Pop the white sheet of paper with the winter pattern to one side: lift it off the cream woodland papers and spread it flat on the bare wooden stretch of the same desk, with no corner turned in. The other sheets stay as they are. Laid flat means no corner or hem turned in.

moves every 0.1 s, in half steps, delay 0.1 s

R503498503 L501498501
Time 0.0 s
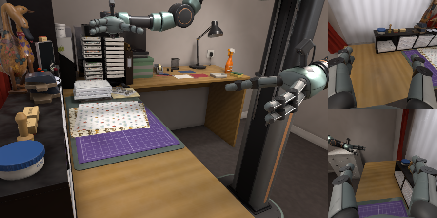C522 R462509433532507405405497468126t500425646i512574647m488574647e517495517 L543533353406529481481501598126t500575645i512426647m488426647e667478378

R502502510504504498500 L494500500501502496500
R504510523508512494500t500501500i500499500m500499500 L480506498502508489500
R504516534512520492500t500503501i500498501m500498501 L470508494504512481500
R506516538512522492500t500507503i500495502m500495502 L467510488506512476500
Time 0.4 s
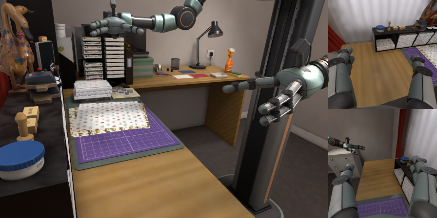C522 R463511435527510404404501473126t500426646i512573647m488573647e520497519 L540535353407534485484501599126t500575645i512426647m488426647e665479377

R506516541514522491500t500502501i500498501m500498501 L470510483505510472500
R506518541515522490500t500507502i500495502m500495502 L474508475505508469500
R506522544517524491500t500499500i500501500m500501500 L479504470504506466500
R506520544517526491500t500509502i500493502m500493502 L483498465506502464500
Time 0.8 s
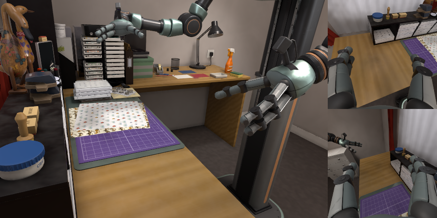C522 R463515443512520403401509490120t500432648i512569649m488569649e529505528 L534537348416553493491500600126t500575645i512426647m488426647e658481373

R506522544518526489500t500497499i500503499m500503499 L492492462504500463500
R507522545518526489500t500507501i500495501m500495501 L500486459504498463500
R506522546518526489500t500496497i500502498m500502498 L507480457503494465500
R506522546518528489500i500501498m500501498 L511476459502492466500
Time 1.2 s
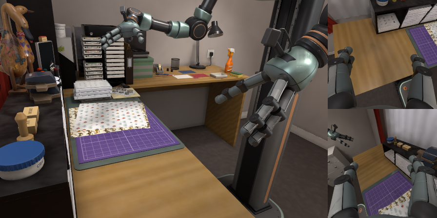C522 R464520452495532406402516510115t500435649i512567649m488567649e538509538 L533536340432573495491498600126t500575645i512426647m488426647e649482367

R506522546519530488500t500496497i500501497m500501497 L516474463500490470500
R507524548519530488500t500505500i500499500m500499500 L517472467500490473500
R506524549521528489500t500515502i500492502m500492502 L513478477501492482500
R506524549521528489500t500503500i500498500m500498500 L508488491
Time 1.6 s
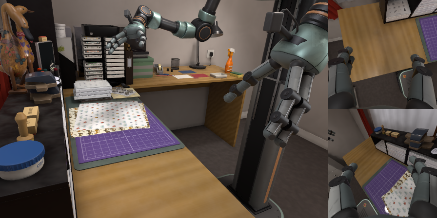C522 R464526462480546414408521533115t500435646i512567647m488567647e546510546 L536531332449586492484500599126t500575645i512426647m488426647e642480363

R505524548519530488500t500503501i500495501m500495501
R505524548519530488500t500496499i500503499m500503499
R506524546519530488500t500504500i500497500m500497500
R506524546521530489500t500499499i500501499m500501499
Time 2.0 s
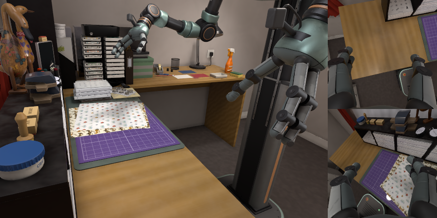C522 R465531472467560427419522555108t500439647i512564648m488564648e552510552 L537531331450586491483500599126t500575645i512426647m488426647e641480362

R504526545521528489500t500505500i500495500m500495500
R504524545519528488500t500498499i500502499m500502499
R504524545519528488500t500503500i500499500m500499500
R504522545518528489500t500496499i500502499m500502499
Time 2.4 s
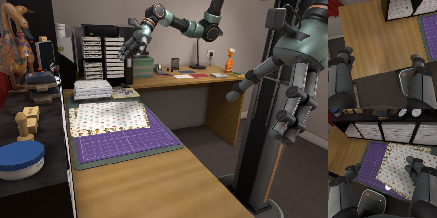C522 R465537481459573445434519573103t500441646i512562647m488562647e556511553 L537531331450586491483500599126t500575645i512426647m488426647e641480362

R503522544518528489500t500499500i500500499m500500499
R504522542518526489500t500503500i500497500m500497500
R503522541518526489500t500501500i500499500m500499500
R504522539518524489500t500499499
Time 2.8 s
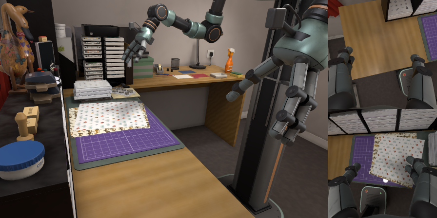C522 R466542491456582463451513586102t500442646i512561647m488561647e559512551 L537531331450586491483500599126t500575645i512426647m488426647e641480362

R503520538518524489500t500499500i500499500m500499500
R503518535517522491500t500504500i500496500m500496500
R501518534515522492500t500502500i500499500m500499500
R503518532514520494500t500507501i500495501m500495501
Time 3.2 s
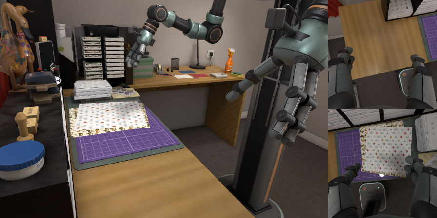C522 R466547498458588481467505594099t500443646i512558647m488558647e559512548 L536531331450586491483500599126t500575645i512426647m488426647e641480362

R502512524511516494500t500497500i500501500m500501500
R502504513
Rt500495499
hold
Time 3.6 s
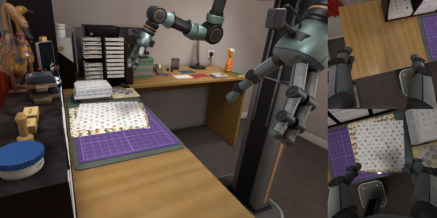C522 R466549502459591490476500597101t500441646i512559647m488559647e559513545 L536531331450586492483500599126t500575645i512426647m488426647e641480362

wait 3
R503498503 L502496504
hold
R502498504
hold
hold
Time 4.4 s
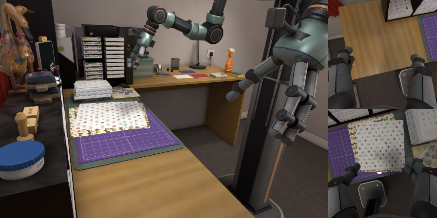C522 R467549503459591490476500597102t500440646i512559647m488559647e559513545 L537531331450586491483500599126t500575645i512426647m488426647e641480362

hold
R501506501e499508499 L501506501e496512502
R501520501e499522499 L501518501e496526502
R501536501e499536499 L502534504e497540500
R500546503e500544500 L500544503e497548503
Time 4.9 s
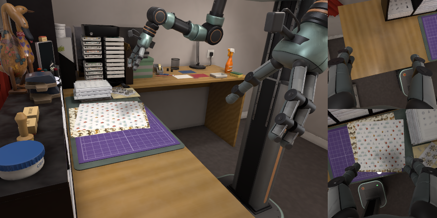C522 R467551503459591490476500597102t500440646i512559647m488559647e559515545 L537533331450586492483500599126t500575645i512426647m488426647e641482362

R500556503e501546499 L501556501e496558507
R501550501e501544499 L501550501e496552504
R501542501e501542499 L503542503e497546503
R501540501e500542500 L503538503e497544500
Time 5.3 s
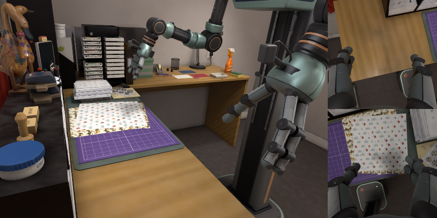C522 R466562503459591490476500597102t500440646i512559647m488559647e559524545 L536544331450586492483500599126t500575645i512426647m488426647e641492363

R501540501e500542500 L503538503e497544500
R501540501e500544500 L500538503e497546500
R500540503e500542500 L500538503e497546500
R500538503e499542501 L501536501e497544500
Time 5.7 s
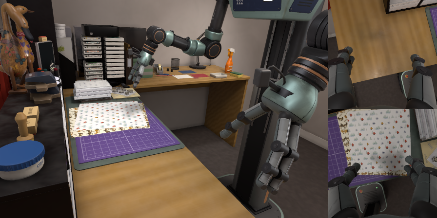C522 R467571502459591490476500597102t500440646i512559647m488559647e560533545 L537552331450586491483500599126t500575645i512426647m488426647e641501363

R501540501e499542501 L503538503e497544500
R501538501e500542500 L503538503e497544500
R501536501e497542500 L501534501e499542499
R501524501e496538502 L501522501e500532494
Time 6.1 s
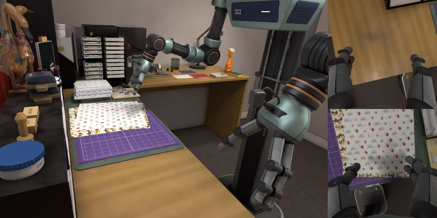C522 R466579502459591490476500597102t500440646i512559647m488559647e559541545 L537561332451586491483500599126t500575645i512426647m488426647e641510363

hold
hold
L503498503
R502502504
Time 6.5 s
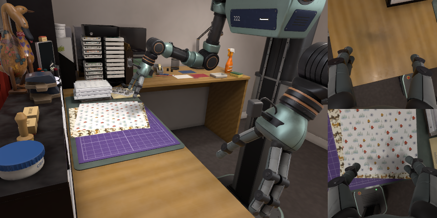C522 R466582502459591490476500597102t500440646i512559647m488559647e559546545 L536564331450586491483500599126t500575645i512426647m488426647e641513362

hold
R501502501
R503510500503500494500
R506520500504500487500
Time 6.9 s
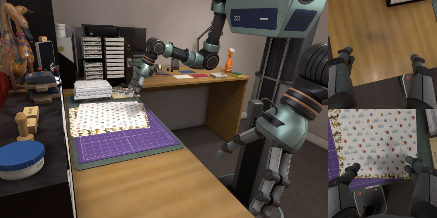C522 R466583503459591490476500597102t500440646i512559647m488559647e559546545 L537564331450586491483500599126t500575645i512426647m488426647e641513362

R507530498505500480500
R508540497506500476500
R510546495507498471500
R510548495509498467500
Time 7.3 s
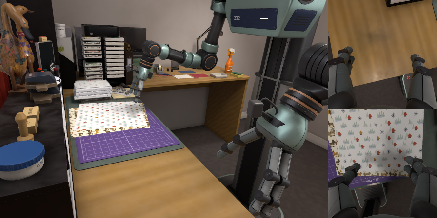C522 R468589502471595493476500597102t500440646i512559647m488559647e555546541 L537564331450586491483500599126t500575645i512426647m488426647e641513362

R510546495509500470500
R508542497508500474500
R508534500506500479500
R506522500504500484500
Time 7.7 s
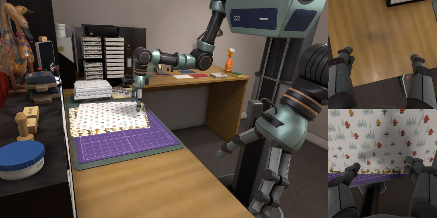C522 R470599501492600499475499597102t500440646i512559647m488559647e547545534 L537564331450586491483500599126t500575645i512426647m488426647e641513362

R506512500503500491500
hold
hold
hold
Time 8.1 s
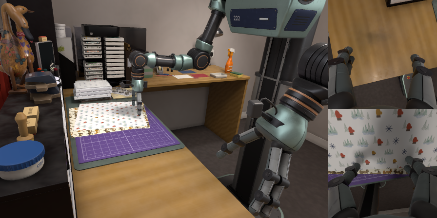C522 R471602501500600501475499597102t500440646i512559647m488559647e544544532 L537564331450586491483500599126t500575645i512426647m488426647e641513362

R500506503
R500514503
R500516503
R501512501
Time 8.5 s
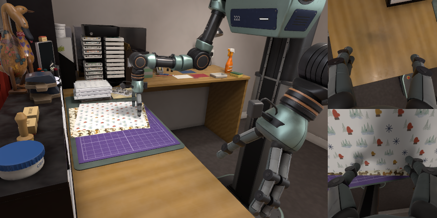C522 R471604501500600501475499597102t500440646i512559647m488559647e544544532 L537564331450586491483500599126t500575645i512426647m488426647e641513362

R501506501
R501502501
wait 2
Rt500505500i500499500m500499500
Rt500514501i500492501m500492501
Rt500525500i500483501m500483501
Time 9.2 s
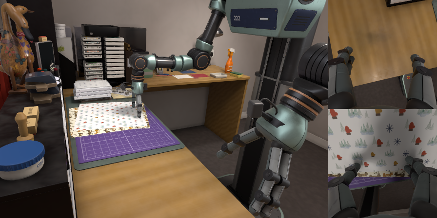C522 R471605501500600501475499597101t500440645i512559647m488559647e545544532 L537564331450586492483500599126t500575645i512426647m488426647e641513362

Rt500534498i500476501m500476501
R502502504t500529496i500478499m500479499
Rt500522495i500481498m500482498
Rt500513496i500484497m500486497
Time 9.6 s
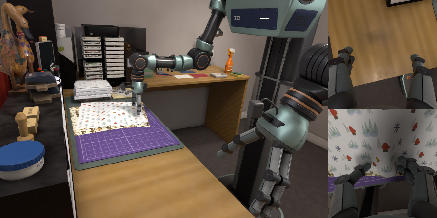C522 R471605501499600501475499597053t500470645i512541648m488539648e544544532 L537564331450586492483500599126t500575645i512426647m488426647e641513362

Rt500514496i500481496m500482496
R501500501t500508499i500487498m500488498
Rt500497502i500498500m500499500
Rt500479505i500515502m500515502
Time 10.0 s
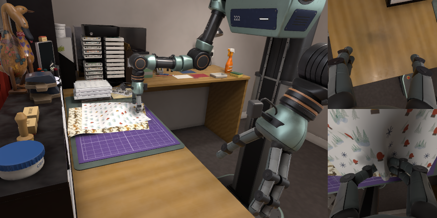C522 R471605501499600501475499597019t500485641i512522644m488521644e545544532 L537564331450586492483500599126t500575645i512426647m488426647e641513362

Rt500470504i500524502m500524502
Rt500472502i500523501m500521501 L500498503
Rt500479500i500519501
Rt500486499i500513500
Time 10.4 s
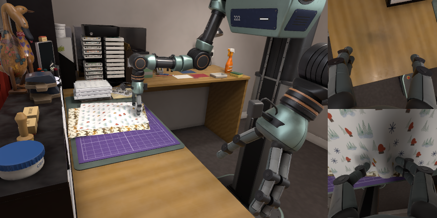C522 R471605501499600501475499597064t500459645i512540646m488540647e545544532 L537564331450586492483500599126t500575645i512426647m488426647e641513362

Rt500491499
Rt500502500i500499500m500498500
Rt500508501i500496500
Rt500509501i500495500
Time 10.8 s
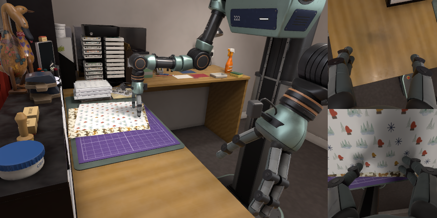C522 R471605501500600501475499597084t500447645i512551646m488545646e545544532 L537564331450586492483500599126t500575645i512426647m488426647e641513362

Ri500495500
Ri500495500
hold
Rt500503500i500495500m500495500
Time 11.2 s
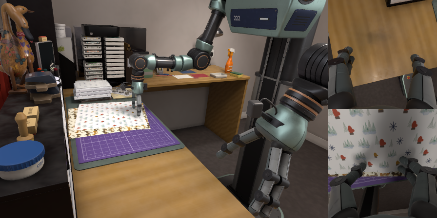C522 R471605501500600501475499597073t500454646i512545646m488544646e545544532 L537564331450586491483500599126t500575645i512426647m488426647e641513362

Rt500515499i500487500m500486499
Rt500526496i500479498m500478497
Rt500521497i500483498m500483498
Ri500487499m500488499
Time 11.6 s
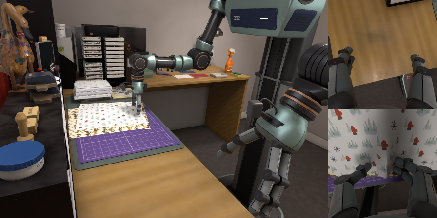C522 R471605501500600501475499597041t500471644i512531646m488528645e545544532 L537564331450586492483500599126t500575645i512426647m488426647e641513362

Rt500504500i500492500m500493500
Rt500501501i500496500m500496501
Rt500499501i500497500
Rt500499501
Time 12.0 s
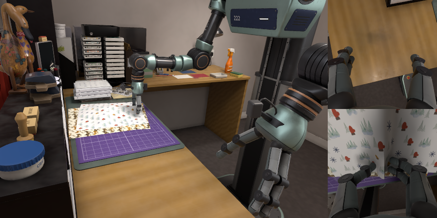C522 R471605501500600501475499597027t500477643i512523645m488520645e545544532 L537564331450586492483500599126t500575645i512426647m488426647e641513362

Rt500499501i500499501m500500501
Rt500498501
Rm500501501
hold
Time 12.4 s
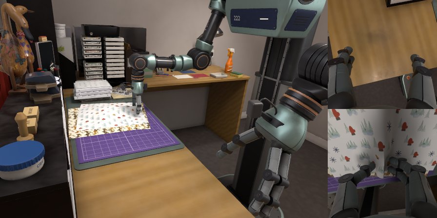C522 R471605501500600501475499597028t500475644i512523646m488519646e544544532 L537564331450586491483500599126t500575645i512426647m488426647e641513362

hold
hold
hold
R501500501501500501500i500499500
R501498501t500501501m500503501
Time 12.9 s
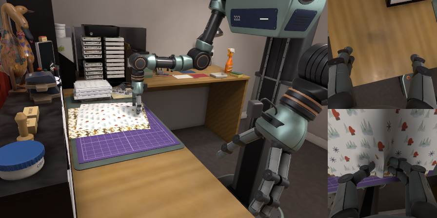C522 R471605501500600501475499597029t500475645i512523646m488519646e544544532 L537564331450586492483500599126t500575645i512426647m488426647e641513362

Rt500502500i500498500m500498500
R500498503t500506499i500495499m500495499
R500496503t500507498i500493498m500493498
R500492503t500504499i500495499m500496499
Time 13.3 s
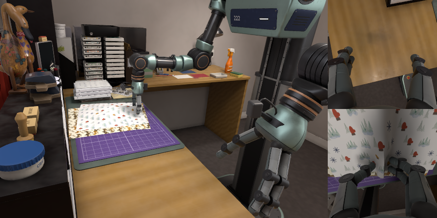C522 R471605500499600502475498597027t500477645i512522646m488519646e545545531 L537564331450586492483500599126t500575645i512426647m488426647e641513362

R501490501
R501488501t500499501m500500501
R501486501i500500501m500501501
R500484503t500499501
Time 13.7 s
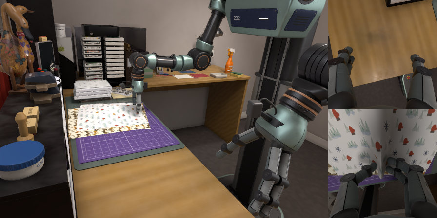C522 R471603501499600502475498597020t500480644i512518646m488515645e545545531 L536564331450586492483500599126t500575645i512426647m488426647e641513362

R500484503
R501486501t500501500i500498500m500499500
R501490501t500506498i500495498m500496499
R501492501t500510496i500491497m500492497
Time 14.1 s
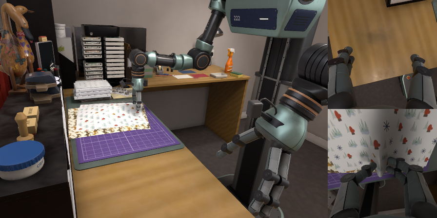C522 R471600501499600502475498597021t500479645i512519647m488516646e545544532 L537564331450586491483500599126t500575645i512426647m488426647e641513362

Rt500511496i500491497m500491497
R501494501t500498502i500500501m500500501
R500494503t500497504i500500503m500501503
R500492503t500498503i500500502m500501502
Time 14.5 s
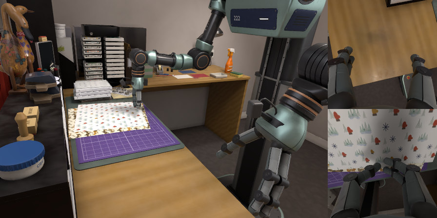C522 R471599501499600502475498597005t500488642i512511644m488508644e545544532 L537564331450586491483500599126t500575645i512426647m488426647e641513362

R501492501t500502501i500497501m500497501
R501492501t500505500i500495500m500496500
Ri500495500m500496500
Rt500505500i500495500m500496500
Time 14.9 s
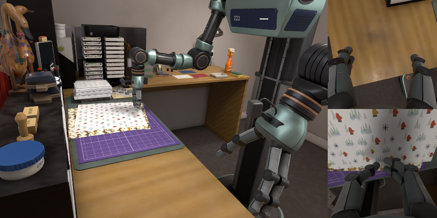C522 R471598501499600502475498597005t500487645i512510647m488508646e545544532 L537564331450586491483500599126t500575645i512426647m488426647e641513362

Rt500505500i500495500
Rt500497500i500505500m500506500
Rt500487500i500515500m500515500
R501500501t500479500i500521500m500522500
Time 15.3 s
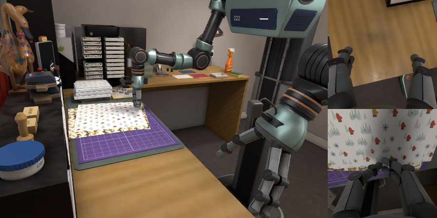C522 R471598501499600502475498597000t500491645i512506647m488506646e544544532 L537564331450586492483500599126t500575645i512426647m488426647e641513362

R501502501t500475500i500527500m500527500
Rt500473500i500528500m500528500
R501502501t500473500i500529500m500529500
Rt500476500i500525500m500525500
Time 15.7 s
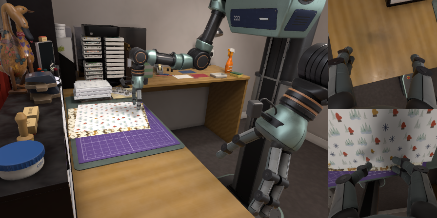C522 R471598501499600502475498597053t500464646i512534647m488534647e545544532 L537564331450586492483500599126t500575645i512426647m488426647e641513362

R500500500i500516499
R500500500500498500500
hold
R501502501
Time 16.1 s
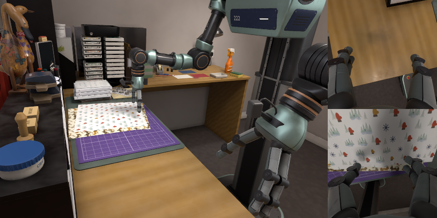C522 R471599500499600502474498597100t500441646i512558647m488558647e544544532 L537564331450586491483500599126t500575645i512426647m488426647e641513362

hold
R500502503
hold
R500500500
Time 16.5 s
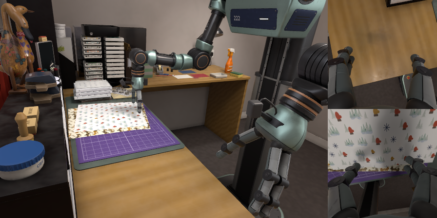C522 R471599500499600502474498597101t500440646i512559646m488559647e544544531 L537564331450586492483500599126t500575645i512426647m488426647e641513362

R500500500
R501502501
hold
R501502501499498499500
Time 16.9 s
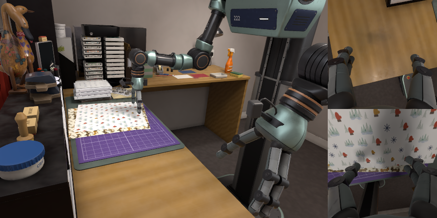C522 R471600500499600502474498597101t500440646i512559646m488559647e544544531 L537564331450586492483500599126t500575645i512426647m488426647e641513362

hold
hold
R500500500
R500502500
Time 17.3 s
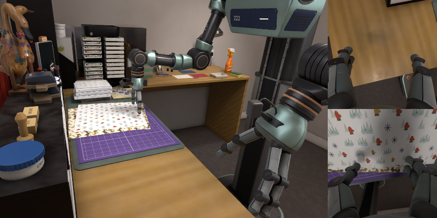C522 R471600500500600502473498596101t500440646i512559646m488559647e544544531 L537564331450586491483500599126t500575645i512426647m488426647e641513362

hold
R501502501
hold
hold
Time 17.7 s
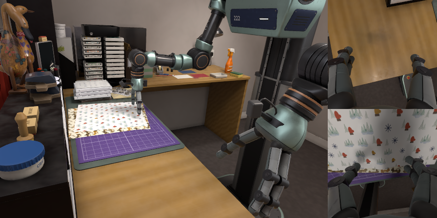C522 R471601500500600502473498596101t500440646i512559646m488559647e544544531 L537564331450586492483500599126t500575645i512426647m488426647e641513362

R500500503
R499502501
hold
R501500501
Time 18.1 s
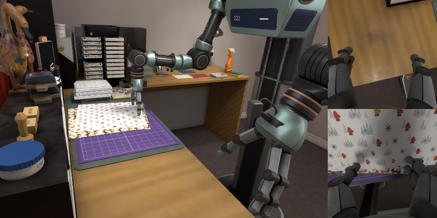C522 R471601500500600502473498596101t500440646i512559646m488559647e544544531 L537564331450586491483500599126t500575645i512426647m488426647e641513362

R501502501500498500500
hold
R501500501
R501500501
R501502501
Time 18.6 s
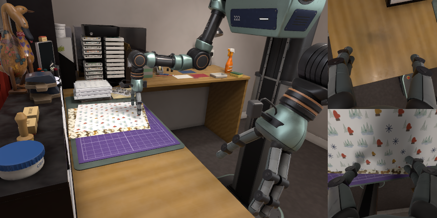C522 R471602500500600502472498596101t500440646i512559646m488559647e544544531 L537564331450586492483500599126t500575645i512426647m488426647e641513362

R501502501
R500506500
R501510501
R501512501
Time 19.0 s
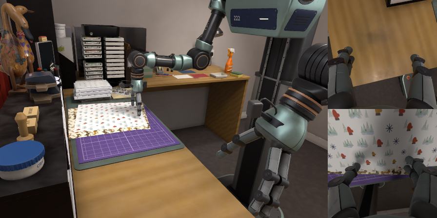C522 R471603499500600502472498596101t500440646i512559646m488559647e544544530 L537564331450586491483500599126t500575645i512426647m488426647e641513362

R501512501
R501508501
R500502503t500503500i500498500m500498500
Rt500506500i500496500
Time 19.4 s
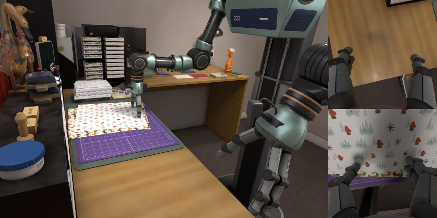C522 R471605499500600502472498596102t500440646i512559646m488559647e544544530 L537564331450586492483500599126t500575645i512426647m488426647e641513362

Rt500513501i500491501m500493501
R500500506t500522500i500484501m500485501
R499500507t500532497i500477500m500476500
Rt500528496i500479499m500478499
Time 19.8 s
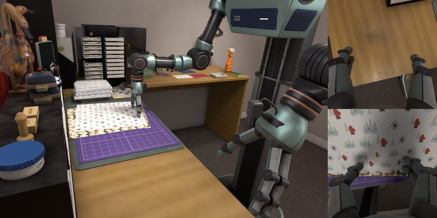C522 R471605499500600501472499596083t500451646i512550647m488552648e544544531 L537564331450586492483500599126t500575645i512426647m488426647e641513362

R500500506t500520495i500483497m500483497
Rt500519494i500479495m500480495
R500498506t500488503i500502501m500502500
Rt500475504i500516502m500516501
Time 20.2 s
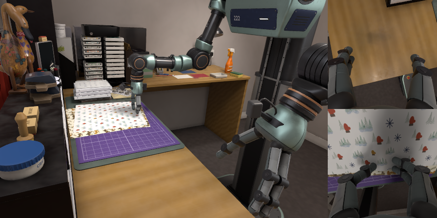C522 R471605500500600502472498596028t500481641i512526645m488526645e544544531 L536564331450586492483500599126t500575645i512426647m488426647e641513362

R500498506t500487504i500506502m500506502
Rt500490501i500507500m500507501
Rt500490500i500508500m500508500
R500498503t500487500m500509500
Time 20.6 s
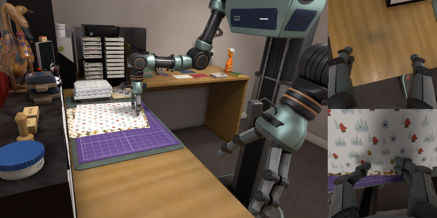C522 R470605501500600502472498596052t500465645i512534646m488534646e544544532 L537564331450586492483500599126t500575645i512426647m488426647e641513362

Rt500489500
hold
Rt500499500
Rt500503500i500498500m500497500
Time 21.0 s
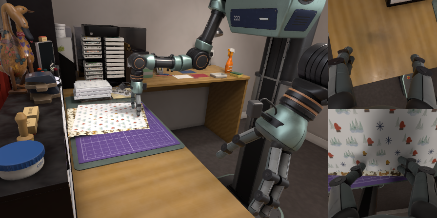C522 R470605501500600502472498596074t500451646i512542647m488543646e544544532 L537564331450586491483500599126t500575645i512426647m488426647e641513362

Rt500509500i500494500m500494500
R500500503t500514499i500490499m500490499
R500502503t500516499i500488499m500488499
Rt500514498i500488499m500488499
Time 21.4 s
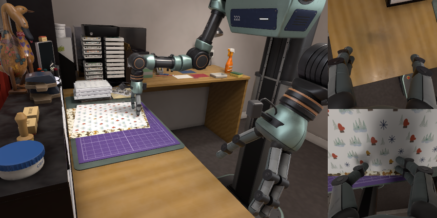C522 R470605501500600502472498596056t500462645i512536646m488535646e544544532 L537564331450586492483500599126t500575645i512426647m488426647e641513362

Rt500494501i500507501m500507501
Rt500488501i500510501
Rt500485501
Rt500489500i500505500
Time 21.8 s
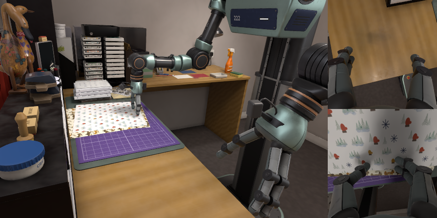C522 R470605501500600502472498596059t500461645i512538647m488538647e543544532 L537564331450586492483500599126t500575645i512426647m488426647e641513362

Rt500493500
R501498501
Rt500498500
Rt500500501
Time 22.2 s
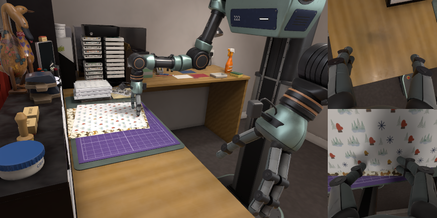C522 R470605501500600502472498596070t500453645i512540647m488540647e544544532 L537564331450586492483500599126t500575645i512426647m488426647e641513362

Rt500502500
Rt500503500
Rt500503500
Rt500503500
Rt500503500
Rt500503500
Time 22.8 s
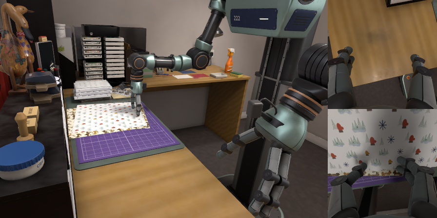C522 R470605501500600502472498596066t500457646i512540647m488540647e544544532 L537564331450586491483500599126t500575645i512426647m488426647e641513362

Rt500503500
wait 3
R500494503t500494500i500507500m500507500
R500490503t500483500i500515500m500515500
R500490500t500480500i500517500m500518500
R501496499t500487500
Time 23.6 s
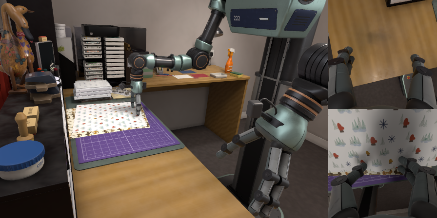C522 R470604501500600502472498596077t500453646i512547647m488546647e543544532 L537564331450586491483500599126t500575645i512426647m488426647e641513362

R500498497
R500498497500498500500
R500498497
R501498499
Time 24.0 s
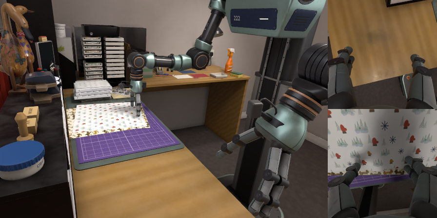C522 R470603500500600502472498596101t500440646i512558647m488559647e543544531 L537564331450586492483500599126t500575645i512426647m488426647e641513362

R501498499
R501498499
R501498499
R500498497500498500500
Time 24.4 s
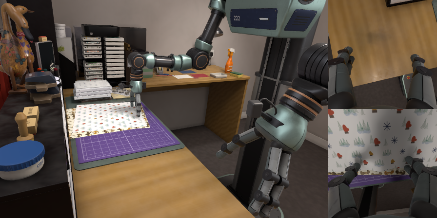C522 R470603500500600502471498596101t500440646i512558647m488559647e543544530 L537564331450586492483500599126t500575645i512426647m488426647e641513362

R500498497
R500498497
R501498499
R501500499
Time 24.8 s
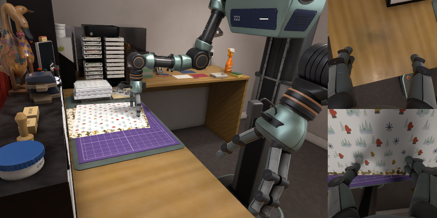C522 R470603499500600502470498596101t500440646i512558647m488559647e543544530 L537564331450586492483500599126t500575645i512426647m488426647e641513362

R500504500
R500508500
R501508501
R501506501
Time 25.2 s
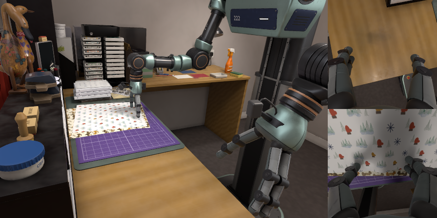C522 R470604498500600502471498596101t500440646i512558647m488559647e543544529 L537564331450586492483500599126t500575645i512426647m488426647e641513362

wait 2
Rt500501500
R500502503t500505500i500497500m500497500
Rt500510501i500494501m500494501
R500502503500500500500t500515501i500490501m500490501
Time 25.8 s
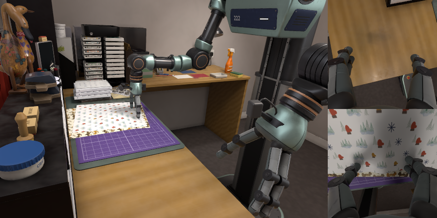C522 R470605498500600501470499596100t500441646i512558647m488559647e543544529 L537564331450586492483500599126t500575645i512426647m488426647e641513362

Rt500517501i500489501m500489501
Rt500524498i500483500m500484500
Rt500525497i500481499m500483499
Rm500486499
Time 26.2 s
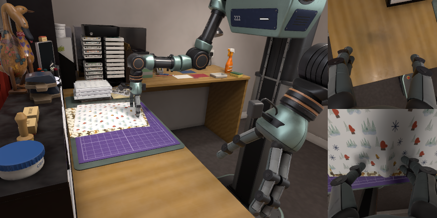C522 R470605498500600501470499596074t500455646i512548648m488546648e543544529 L537564331450586492483500599126t500575645i512426647m488426647e641513362

R503504503t500508498i500489498m500491498
Rt500509498i500485498m500488498
Rt500505500i500488499m500493499
Rt500502501i500492500m500496500
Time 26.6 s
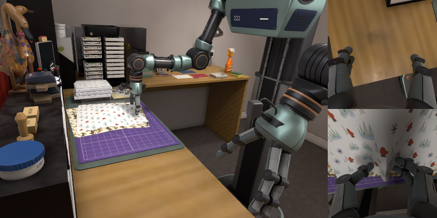C522 R470605498499600502471498596043t500473644i512535646m488531646e543544529 L537564331450586492483500599126t500575645i512426647m488426647e641513362

Rt500495502i500500501m500505501
Rt500483502i500511501m500515501
Rt500476501i500518500m500520500
Rt500477500i500518500m500517500
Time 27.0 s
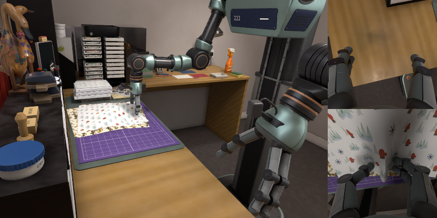C522 R470605498499600501471498596045t500470645i512532646m488533647e543544529 L537564331450586492483500599126t500575645i512426647m488426647e641513362

Rt500481499i500515499
Rt500487499i500510499
Rt500491499
Rt500502500i500498500m500498500
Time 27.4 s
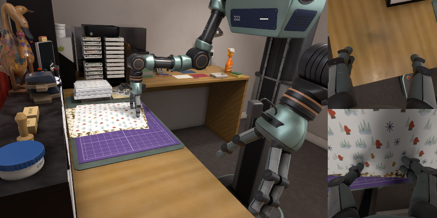C522 R470605498500600501470499596086t500447645i512551646m488548647e543544529 L537564331450586492483500599126t500575645i512426647m488426647e641513362

Rt500513501i500492501m500494500
Rt500524500i500484501m500487500
Rt500531497i500479499m500480499
Rt500525496i500482498m500483498
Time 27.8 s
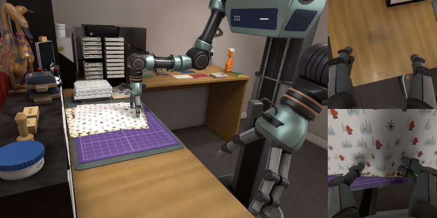C522 R470605498500600501470499596074t500454645i512547647m488543646e543544529 L537564331450586492483500599126t500575645i512426647m488426647e641513362

Rt500519496i500482498m500484498
Rt500510499i500487499m500489499
Rt500504501i500492500m500494500
Rt500496502i500499501m500502501
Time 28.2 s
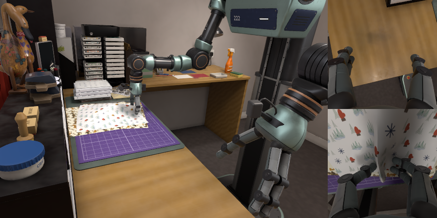C522 R470605498500600502471498596028t500480642i512528645m488524645e543544529 L536564331450586492483500599126t500575645i512426647m488426647e641513362

R501500501t500492502i500502501m500506501
Rt500481503i500512501m500515502
Rt500490502i500505501m500506501
Rt500487502i500510501m500509501
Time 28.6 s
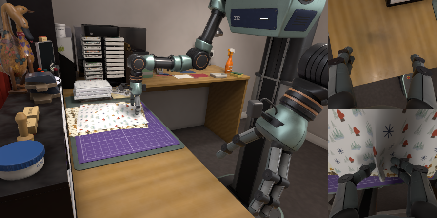C522 R470605498500600501470499596037t500473644i512528646m488528646e543544529 L537564331450586492483500599126t500575645i512426647m488426647e641513362

Rt500490501i500507501
R501500501t500489501i500508501m500506500
hold
R501502501501500501500t500494501i500504500m500501500
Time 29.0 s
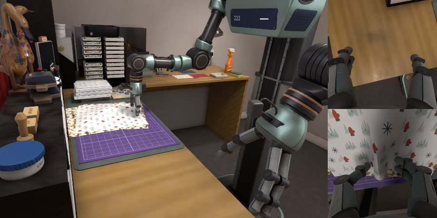C522 R470605498500600501470499596056t500463645i512536647m488536647e543544529 L537564331450586491483500599126t500575645i512426647m488426647e641513362

Rt500503500i500498500m500497500
Rt500512498i500490498m500491499
Rt500522495i500483497m500485497
Rt500523495i500482497m500484497
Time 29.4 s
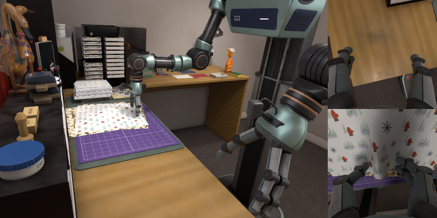C522 R470605498499600502470498596056t500463645i512536647m488535647e543544529 L537564331450586492483500599126t500575645i512426647m488426647e641513362

R500500503i500487498m500488498
Rt500507499i500491499m500492499
Rt500505500i500492499m500493500
Rt500505500i500493499
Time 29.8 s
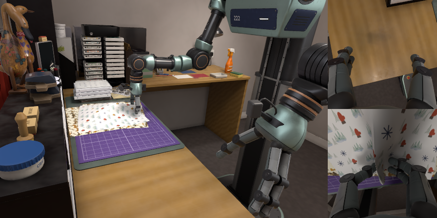C522 R470605498499600502471498596019t500483641i512520644m488519644e543544529 L536564331450586492483500599126t500575645i512426647m488426647e641513362

Rt500505500i500493500m500495500
Rt500506499i500493499m500495499
Rt500506499i500493499m500495499
Ri500493498m500495499
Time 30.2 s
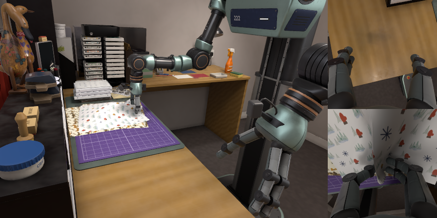C522 R470605498499600502471498596010t500487642i512515645m488514644e543544529 L537564331450586492483500599126t500575645i512426647m488426647e641513362

Rt500506498i500493498m500495499
R500500503m500495499
Rt500506499i500493499
Rm500496500
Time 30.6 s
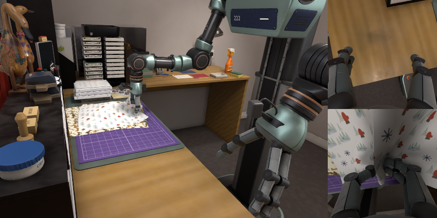C522 R470605498499600502470498596004t500490641i512513644m488510644e543544529 L537564331450586492483500599126t500575645i512426647m488426647e641513362

Rm500496499
Rt500506498i500493498m500495499
Rt500507497i500492497m500495498
hold
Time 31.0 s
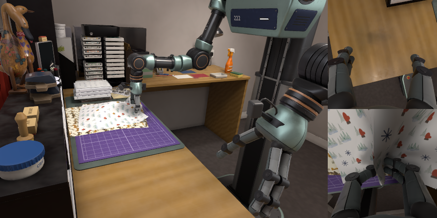C522 R470605498499600502470498596002t500491642i512511645m488509644e543544529 L537564331450586492483500599126t500575645i512426647m488426647e641513362

R501502501m500495498
R501500501
Rm500495499
Ri500493498
R500500503
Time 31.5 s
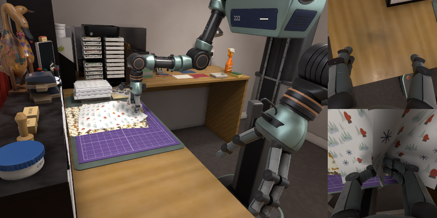C522 R470604498499600502470498596000t500491642i512510645m488508644e543544529 L537564331450586492483500599126t500575645i512426647m488426647e641513362

Rt500507498
Rm500495499
Ri500493497m500495498
Rt500508497m500494498
Ri500492497
hold
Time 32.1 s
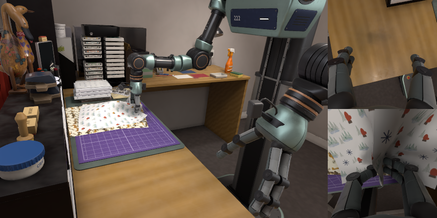C522 R470604498499600502470498596000t500492643i512509645m488508645e543544529 L537564331450586492483500599126t500575645i512426647m488426647e641513362

Rm500494498
hold
R502498504
R502494504t500508497
R501490501i500492497
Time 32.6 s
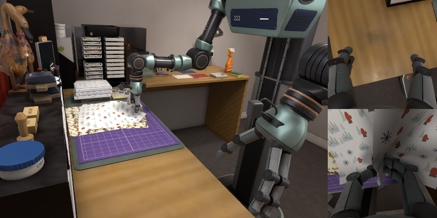C522 R470604498499600502471498596000t500492643i512509645m488508645e543544529 L537564331450586492483500599126t500575645i512426647m488426647e641513362

R501482501m500493497
R503474500501498501500
R503468500499498504500t500508497i500491497
R506458497495498509500t500508496
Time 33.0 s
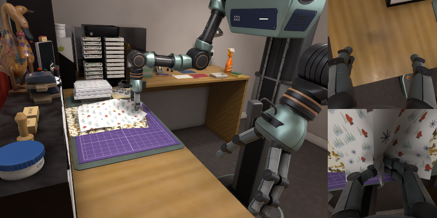C522 R470601498499600503470497595000t500493643i512509645m488508645e543544529 L536564331450586491483500599126t500575645i512426647m488426647e641513362

R508448497493498513500
R510440495492498514500t500509496m500492497
R511438494492496514500
R510442495492496514500
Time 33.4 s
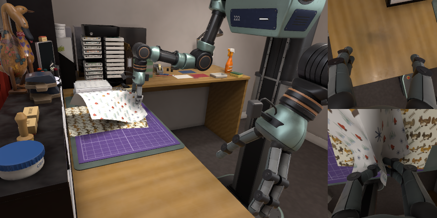C522 R471591497491600498469499595000t500493643i512508646m488508645e548545531 L537564331450586492483500599126t500575645i512426647m488426647e641513362

R510446495493498513500
R507454498495498512500
R504474498
R501492501
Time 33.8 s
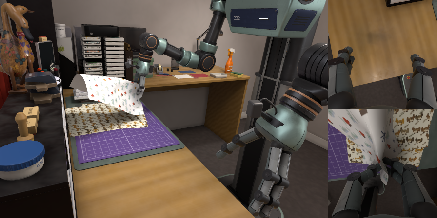C522 R473580495481598493467500594000t500493643i512508646m488508645e552546533 L537564331450586492483500599126t500575645i512426647m488426647e641513362

hold
hold
hold
hold
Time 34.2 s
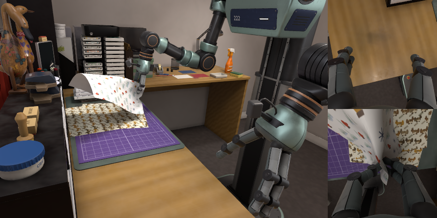C522 R473579495481598493467500594000t500493643i512508646m488508645e552546533 L536564331450586492483500599126t500575645i512426647m488426647e641513362

hold
hold
hold
hold
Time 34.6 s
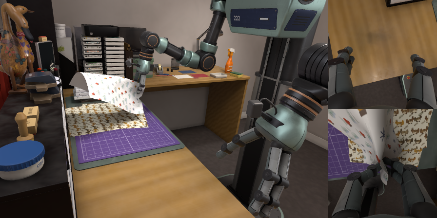C522 R473579495481598493467500594000t500493643i512508646m488508645e552546533 L537564331450586492483500599126t500575645i512426647m488426647e641513362

hold
hold
R510492490499486501500
R518484478497472503500
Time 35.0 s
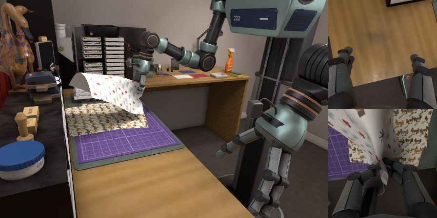C522 R473579495481598493467500594000t500493643i512508646m488508645e552546533 L537564331450586492483500599126t500575645i512426647m488426647e641513362

R522482471497464506500
R520484470497462506500i500491496
R519488471497464503500
R516490471496464504500
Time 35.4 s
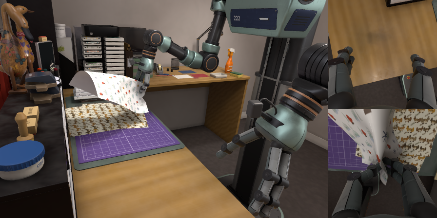C522 R476576490480597487446500584000t500493643i512508646m488508645e555547529 L537564331450586492483500599126t500575645i512426647m488426647e641513362

R513494471496464504500
R510496471496466504500
R506496470493466504500
R502496469493464504500
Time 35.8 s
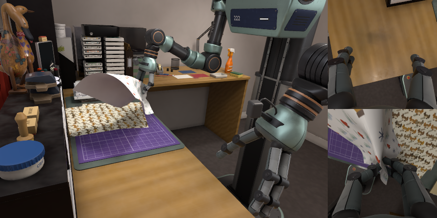C522 R479575483481596480426500568000t500493643i512508646m488508645e557547525 L537564331450586491483500599126t500575645i512426647m488426647e641513362

R497496468493466504500
R496496466492466503500
R496498463492466503500
R496498458492466503500
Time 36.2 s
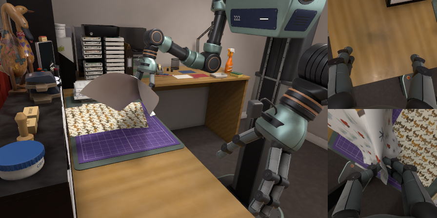C522 R479574475485594471412500547000t500493643i512508646m488508645e556546523 L537564331450586492483500599126t500575645i512426647m488426647e641513362

R494500448490466505500
R491502442490464505500
R488506434490464502500
R483506430492466500500
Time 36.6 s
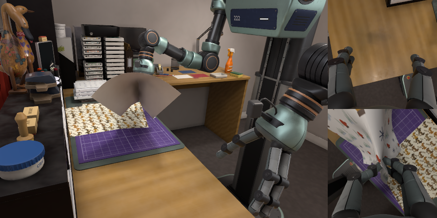C522 R477575464491592462403500524000t500493643i512508646m488508645e552545517 L537564331450586491483500599126t500575645i512426647m488426647e641513362

R480510424492466500500
R480514419493466502500
R480522416496466502500
R480528419499468501500
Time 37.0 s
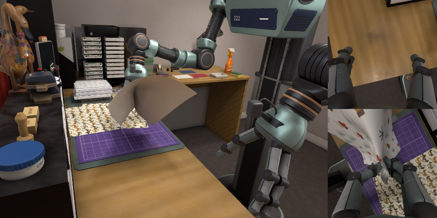C522 R474577448501590456400500499000t500493643i512508646m488508645e543540508 L536564331450586491483500599126t500575645i512426647m488426647e641513362

R485536426500474500500
R491542434500480500500
R501544443500488500500
R507546452499492501500
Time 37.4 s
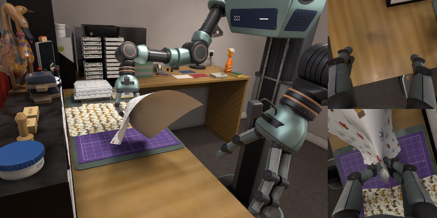C522 R470585432510590457402501479000t500493643i512508646m488508645e533532498 L536564331450586491483500599126t500575645i512426647m488426647e641513362

R510544460499496501500
R507540469
R508534474
R508530480500498500500
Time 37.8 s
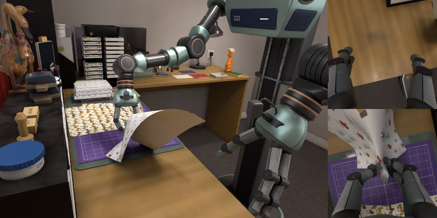C522 R471594422511590458403500475000t500493643i512507646m488508645e529526493 L537564331450586491483500599126t500575645i512426647m488426647e641513362

R508528483
R507522487
hold
R503502500
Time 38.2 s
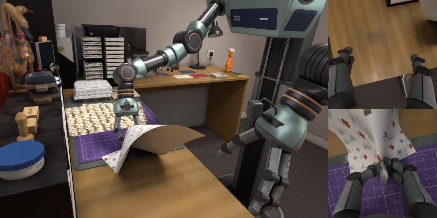C522 R473601418512590458403501474000t500493643i512507646m488508645e524520490 L536564331450586491483500599126t500575645i512426647m488426647e641513362

R502498504
hold
hold
hold
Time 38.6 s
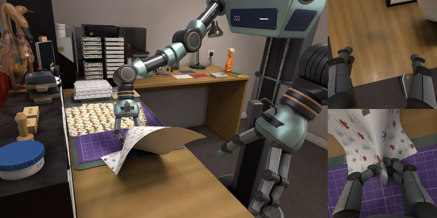C522 R473601418512590458403500474000t500493643i512507646m488508645e524520489 L537564331450586492483500599126t500575645i512426647m488426647e641513362

hold
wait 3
Rt500508497i500493497m500493498
Rt500494501i500506501m500506501
R502496504t500473503i500526502m500526502
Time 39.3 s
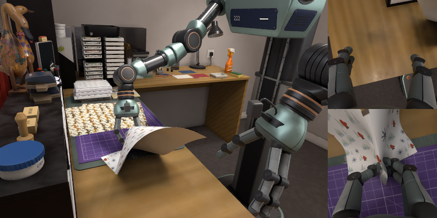C522 R473601418512590458403500474000t500493643i512508646m488508645e524520489 L537564331450586492483500599126t500575645i512426647m488426647e641513362

Rt500463502i500537501m500530502
Rt500467500m500531500
Rt500482499
Ri500507499m500510499
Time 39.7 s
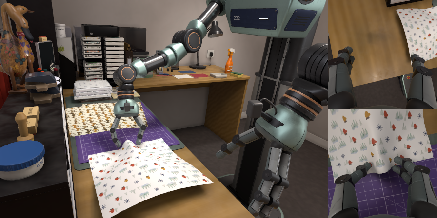C522 R473601418512590458403500474059t500460646i512538648m488535648e524520490 L536564331450586492483500599126t500575645i512426647m488426647e641513362

hold
hold
hold
R502496504
hold
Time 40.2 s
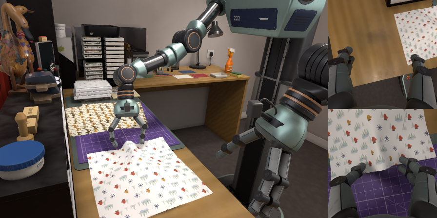C522 R473601418512590458403500474075t500453645i512545647m488545647e524520490 L537564331450586492483500599126t500575645i512426647m488426647e641513362

R502496504
hold
R502494504
hold
hold
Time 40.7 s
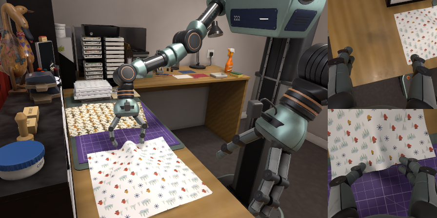C522 R473601418512590458403500474075t500453645i512545647m488545647e525521490 L536564331450586492483500599126t500575645i512426647m488426647e641513362

R502496504
hold
R502496504
hold
R500494503
hold
R499494504
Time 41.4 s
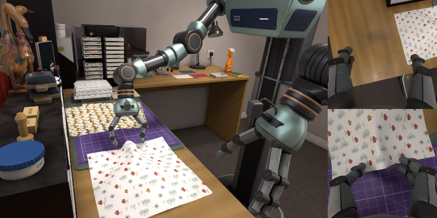C522 R473600418512590458403500474075t500453645i512545647m488545647e525521490 L537564331450586492483500599126t500575645i512426647m488426647e641513362

hold
R502496504
hold
hold
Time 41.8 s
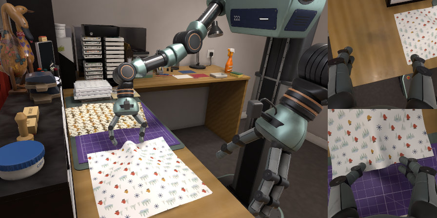C522 R472600419512590458403500474075t500453645i512545647m488545647e525521490 L536564331450586492483500599126t500575645i512426647m488426647e641513362

hold
hold
R502496504
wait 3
R495482520t500494500i500506500m500506500 L485500519500502500500
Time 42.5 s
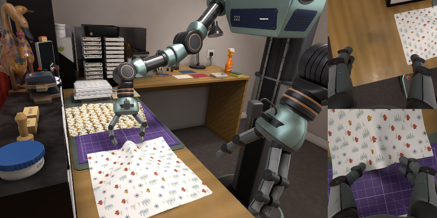C522 R472600419512590458403500474075t500453645i512545647m488545647e525522490 L537564331450586492483500599126t500575645i512426647m488426647e641513362

R490468537500502500500t500488500i500513500m500513500 L467502535499504499500
R486456553500504500500t500489500 L452504551500506497500
R487452561500504500500 L445506559500506497500
R488448571500508500500 L437514565500506497500
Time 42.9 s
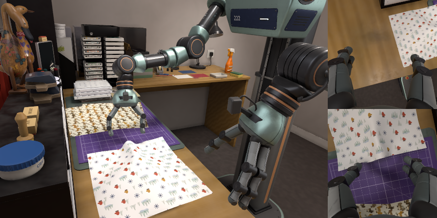C522 R470593426511590458403500476097t500442646i512556647m488556647e529527494 L529565339451587493486500599126t500575645i512426647m488426647e634522368

R494446577500514500500 L433520569500506497500
R500448582500520500500 L429524573500508497500
R504450583500522500500 L428526575498508496500
R510454583499524499500 L425530578498508496500
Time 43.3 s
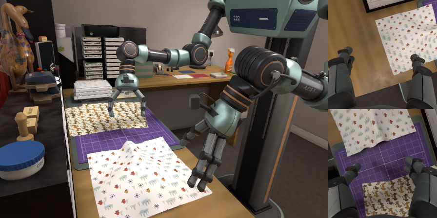C522 R469582442505590457401500487099t500441646i512558647m488558647e535535503 L515570353453588496491500600126t500575645i512426647m488426647e617536383

R510458580499524499500 L422534581500508497500
R512464572500522500500 L424538579500508497500
R517468567500520500500 L423540576500508497500
R518474560500520500500 L426542573500508497500
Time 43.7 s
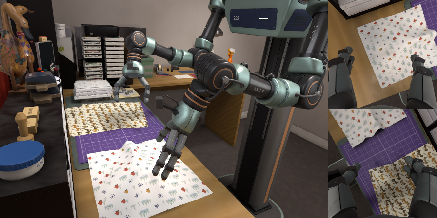C522 R471574458498590456400500504099t500441646i512558647m488558647e541541515 L499578369455589498497500600126t500575645i512426647m488426647e598542401

R518478555501518499500 L433542569500508497500
R517482549501518499500 L437542565499508499500
R516486542500514500500 L444540557499506499500
R512490525500508500500 L451538550499506499500
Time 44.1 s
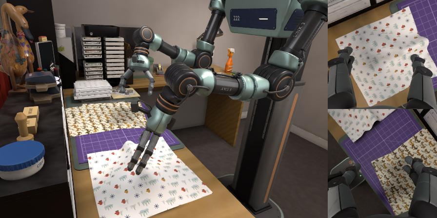C522 R474570469492590457402500517099t500441646i512558647m488558647e546544525 L484587383457590501503501600126t500575645i512426647m488426647e584540413

R505494510 L459532541
L478520523500502500500
R501498499500500500500
L503498500
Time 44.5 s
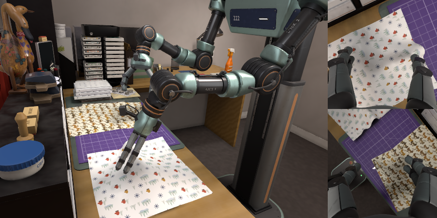C522 R475569471492590457402500519099t500441646i512558647m488558647e547545528 L477593390458591501506501600126t500575645i512426647m488426647e576536418

hold
hold
hold
R500500500 L501498499
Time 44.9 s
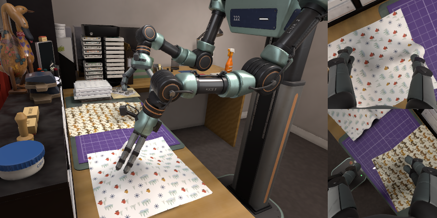C522 R475569471492590457402500519099t500441646i512558647m488558647e547545528 L477593390457591501506501600126t500575645i512426647m488426647e577537418

R500500497 L503498497
R501500499 L503498497
hold
hold
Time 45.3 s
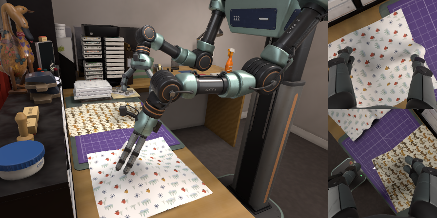C522 R475570471492590457402500519099t500441646i512558647m488558647e547545528 L477593390458591501506501600126t500575645i512426647m488426647e577537418

hold
L500512503
L499526507
L499532510499500499500
L499528507
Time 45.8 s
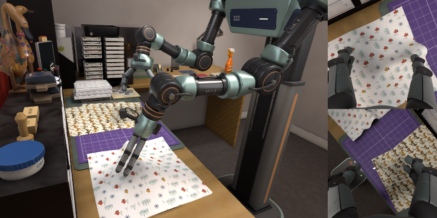C522 R475570471492590457402500519099t500441646i512558647m488558647e547545528 L477596390458591501506501600126t500575645i512426647m488426647e576536418

L500524503
L501522501499500501500
L503518500
L503518500
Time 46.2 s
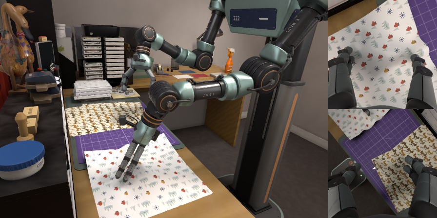C522 R475570471492590457402500519099t500441646i512558647m488558647e547545528 L476602391458591501505502600126t500575645i512426647m488426647e575536418

L503516500
L503512500
L503508500503500500500
hold
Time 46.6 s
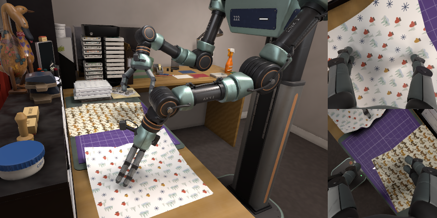C522 R475570471492590457402500519099t500441646i512558647m488558647e547545528 L477605391458591500505502600126t500575645i512426647m488426647e575535417

L508502491
L514502483
L517502472497500500500
L522500468
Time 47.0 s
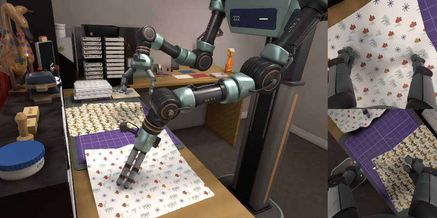C522 R475570471492590457402500519099t500441646i512558647m488558647e547545528 L478606389458591502505501600126t500576645i512426647m488426647e576536415

L526502464494500500500
L527504462t500498501
L527502459494500500500
L530500456
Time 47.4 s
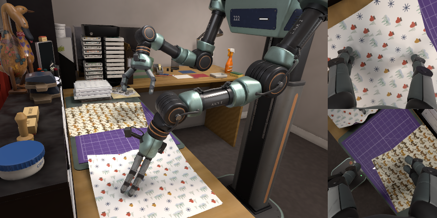C522 R475570471492590457402500519099t500441646i512558647m488558647e547545528 L482607382457591499505503600126t500576645i512426647m488426646e579537412

L529500454
L531502452
L529500451t500497501
L529500454
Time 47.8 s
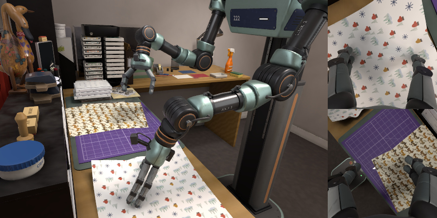C522 R475570471492590457402500519099t500441646i512558647m488558647e547545528 L487606373457591499505504600126t500577645i512426647m488426647e583538407

L530500456
L528500458t500497501
L524502462
L523502467
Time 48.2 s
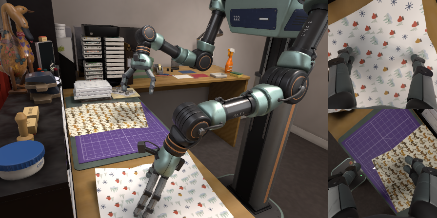C522 R475570471492590457402500519099t500441646i512558647m488558647e547545528 L493606363457590499505504600126t500575645i512426647m488426647e587538401

L522500471
L516500477
L509500487
hold
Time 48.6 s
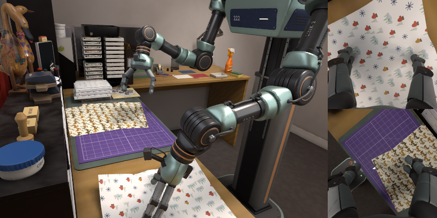C522 R475570471492590457402500519099t500441646i512558647m488558647e547545528 L497606357457591499505504600126t500575645i512426647m488426647e590538397

hold
hold
L501492501
L501482501
L501472501t500498501
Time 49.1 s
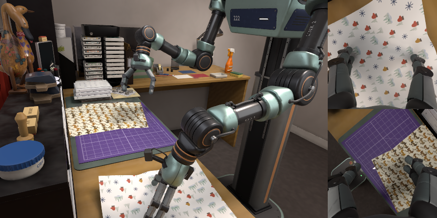C522 R475570471492590457402500519099t500441646i512558647m488558647e547545528 L497606357458591498505504600126t500574646i512426647m488426647e590538397

L501464501t500501500
L511454502501498501500
L523444505504496501500t500502499
L539438509504494501500
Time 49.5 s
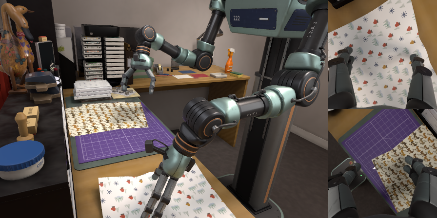C522 R475570471492590457402500519099t500441646i512558647m488558647e547545528 L498599357457590498505504600126t500574646i512426647m488426647e592539396

L547432511506492503500
L557432512504488504500
L564432513504486504500
L568438515502486504500
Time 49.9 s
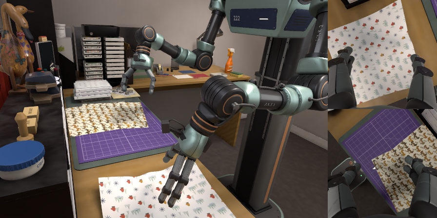C522 R475570471492590457402500519099t500441646i512558647m488558647e547545528 L507586358456590498499501600126t500575645i512426647m488426647e604541395

L570444513502488504500
L568454515500488503500
L566460515500488503500
L559468513500488503500
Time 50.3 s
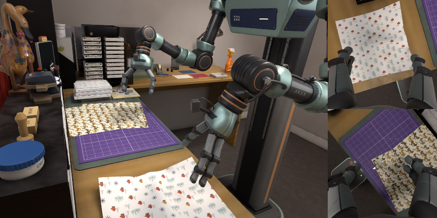C522 R475570471492590457402500519099t500441646i512558647m488558647e547545528 L521574361454588495489500599126t500575645i512426647m488426647e622540390

L557474512500488503500
L553478511500488503500
L546482510501490501500
L526490508
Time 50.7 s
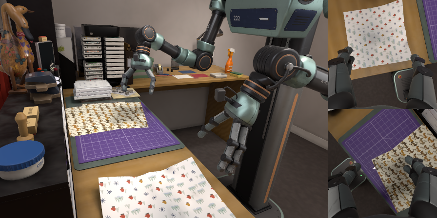C522 R475570471492590457402500519099t500441646i512558647m488558647e547545528 L533569363452587490480500598126t500575645i512426647m488426647e637535385

hold
hold
hold
hold
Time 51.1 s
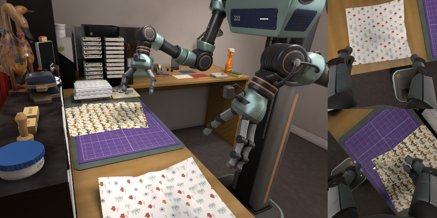C522 R475570471492590457402500519099t500441646i512558647m488558647e547545528 L536568364453587490478500598126t500575645i512426647m488426647e641532382

hold
hold
hold
hold
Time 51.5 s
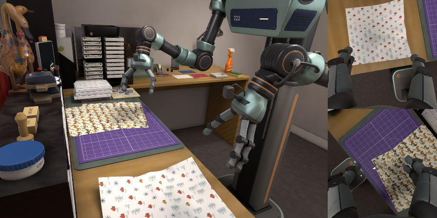C522 R475570471492590457402500519099t500441646i512558647m488558647e547545528 L536568364453588490478499598126t500575645i512426647m488426647e641532382

hold
hold
hold
hold
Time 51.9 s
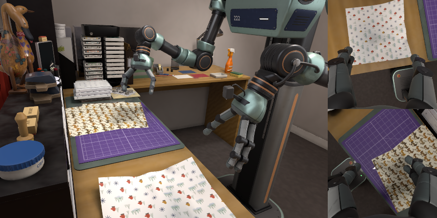C522 R475570471492590457402500519099t500441646i512558647m488558647e547545528 L536568364453588490478500598126t500575645i512426647m488426647e641532382

done
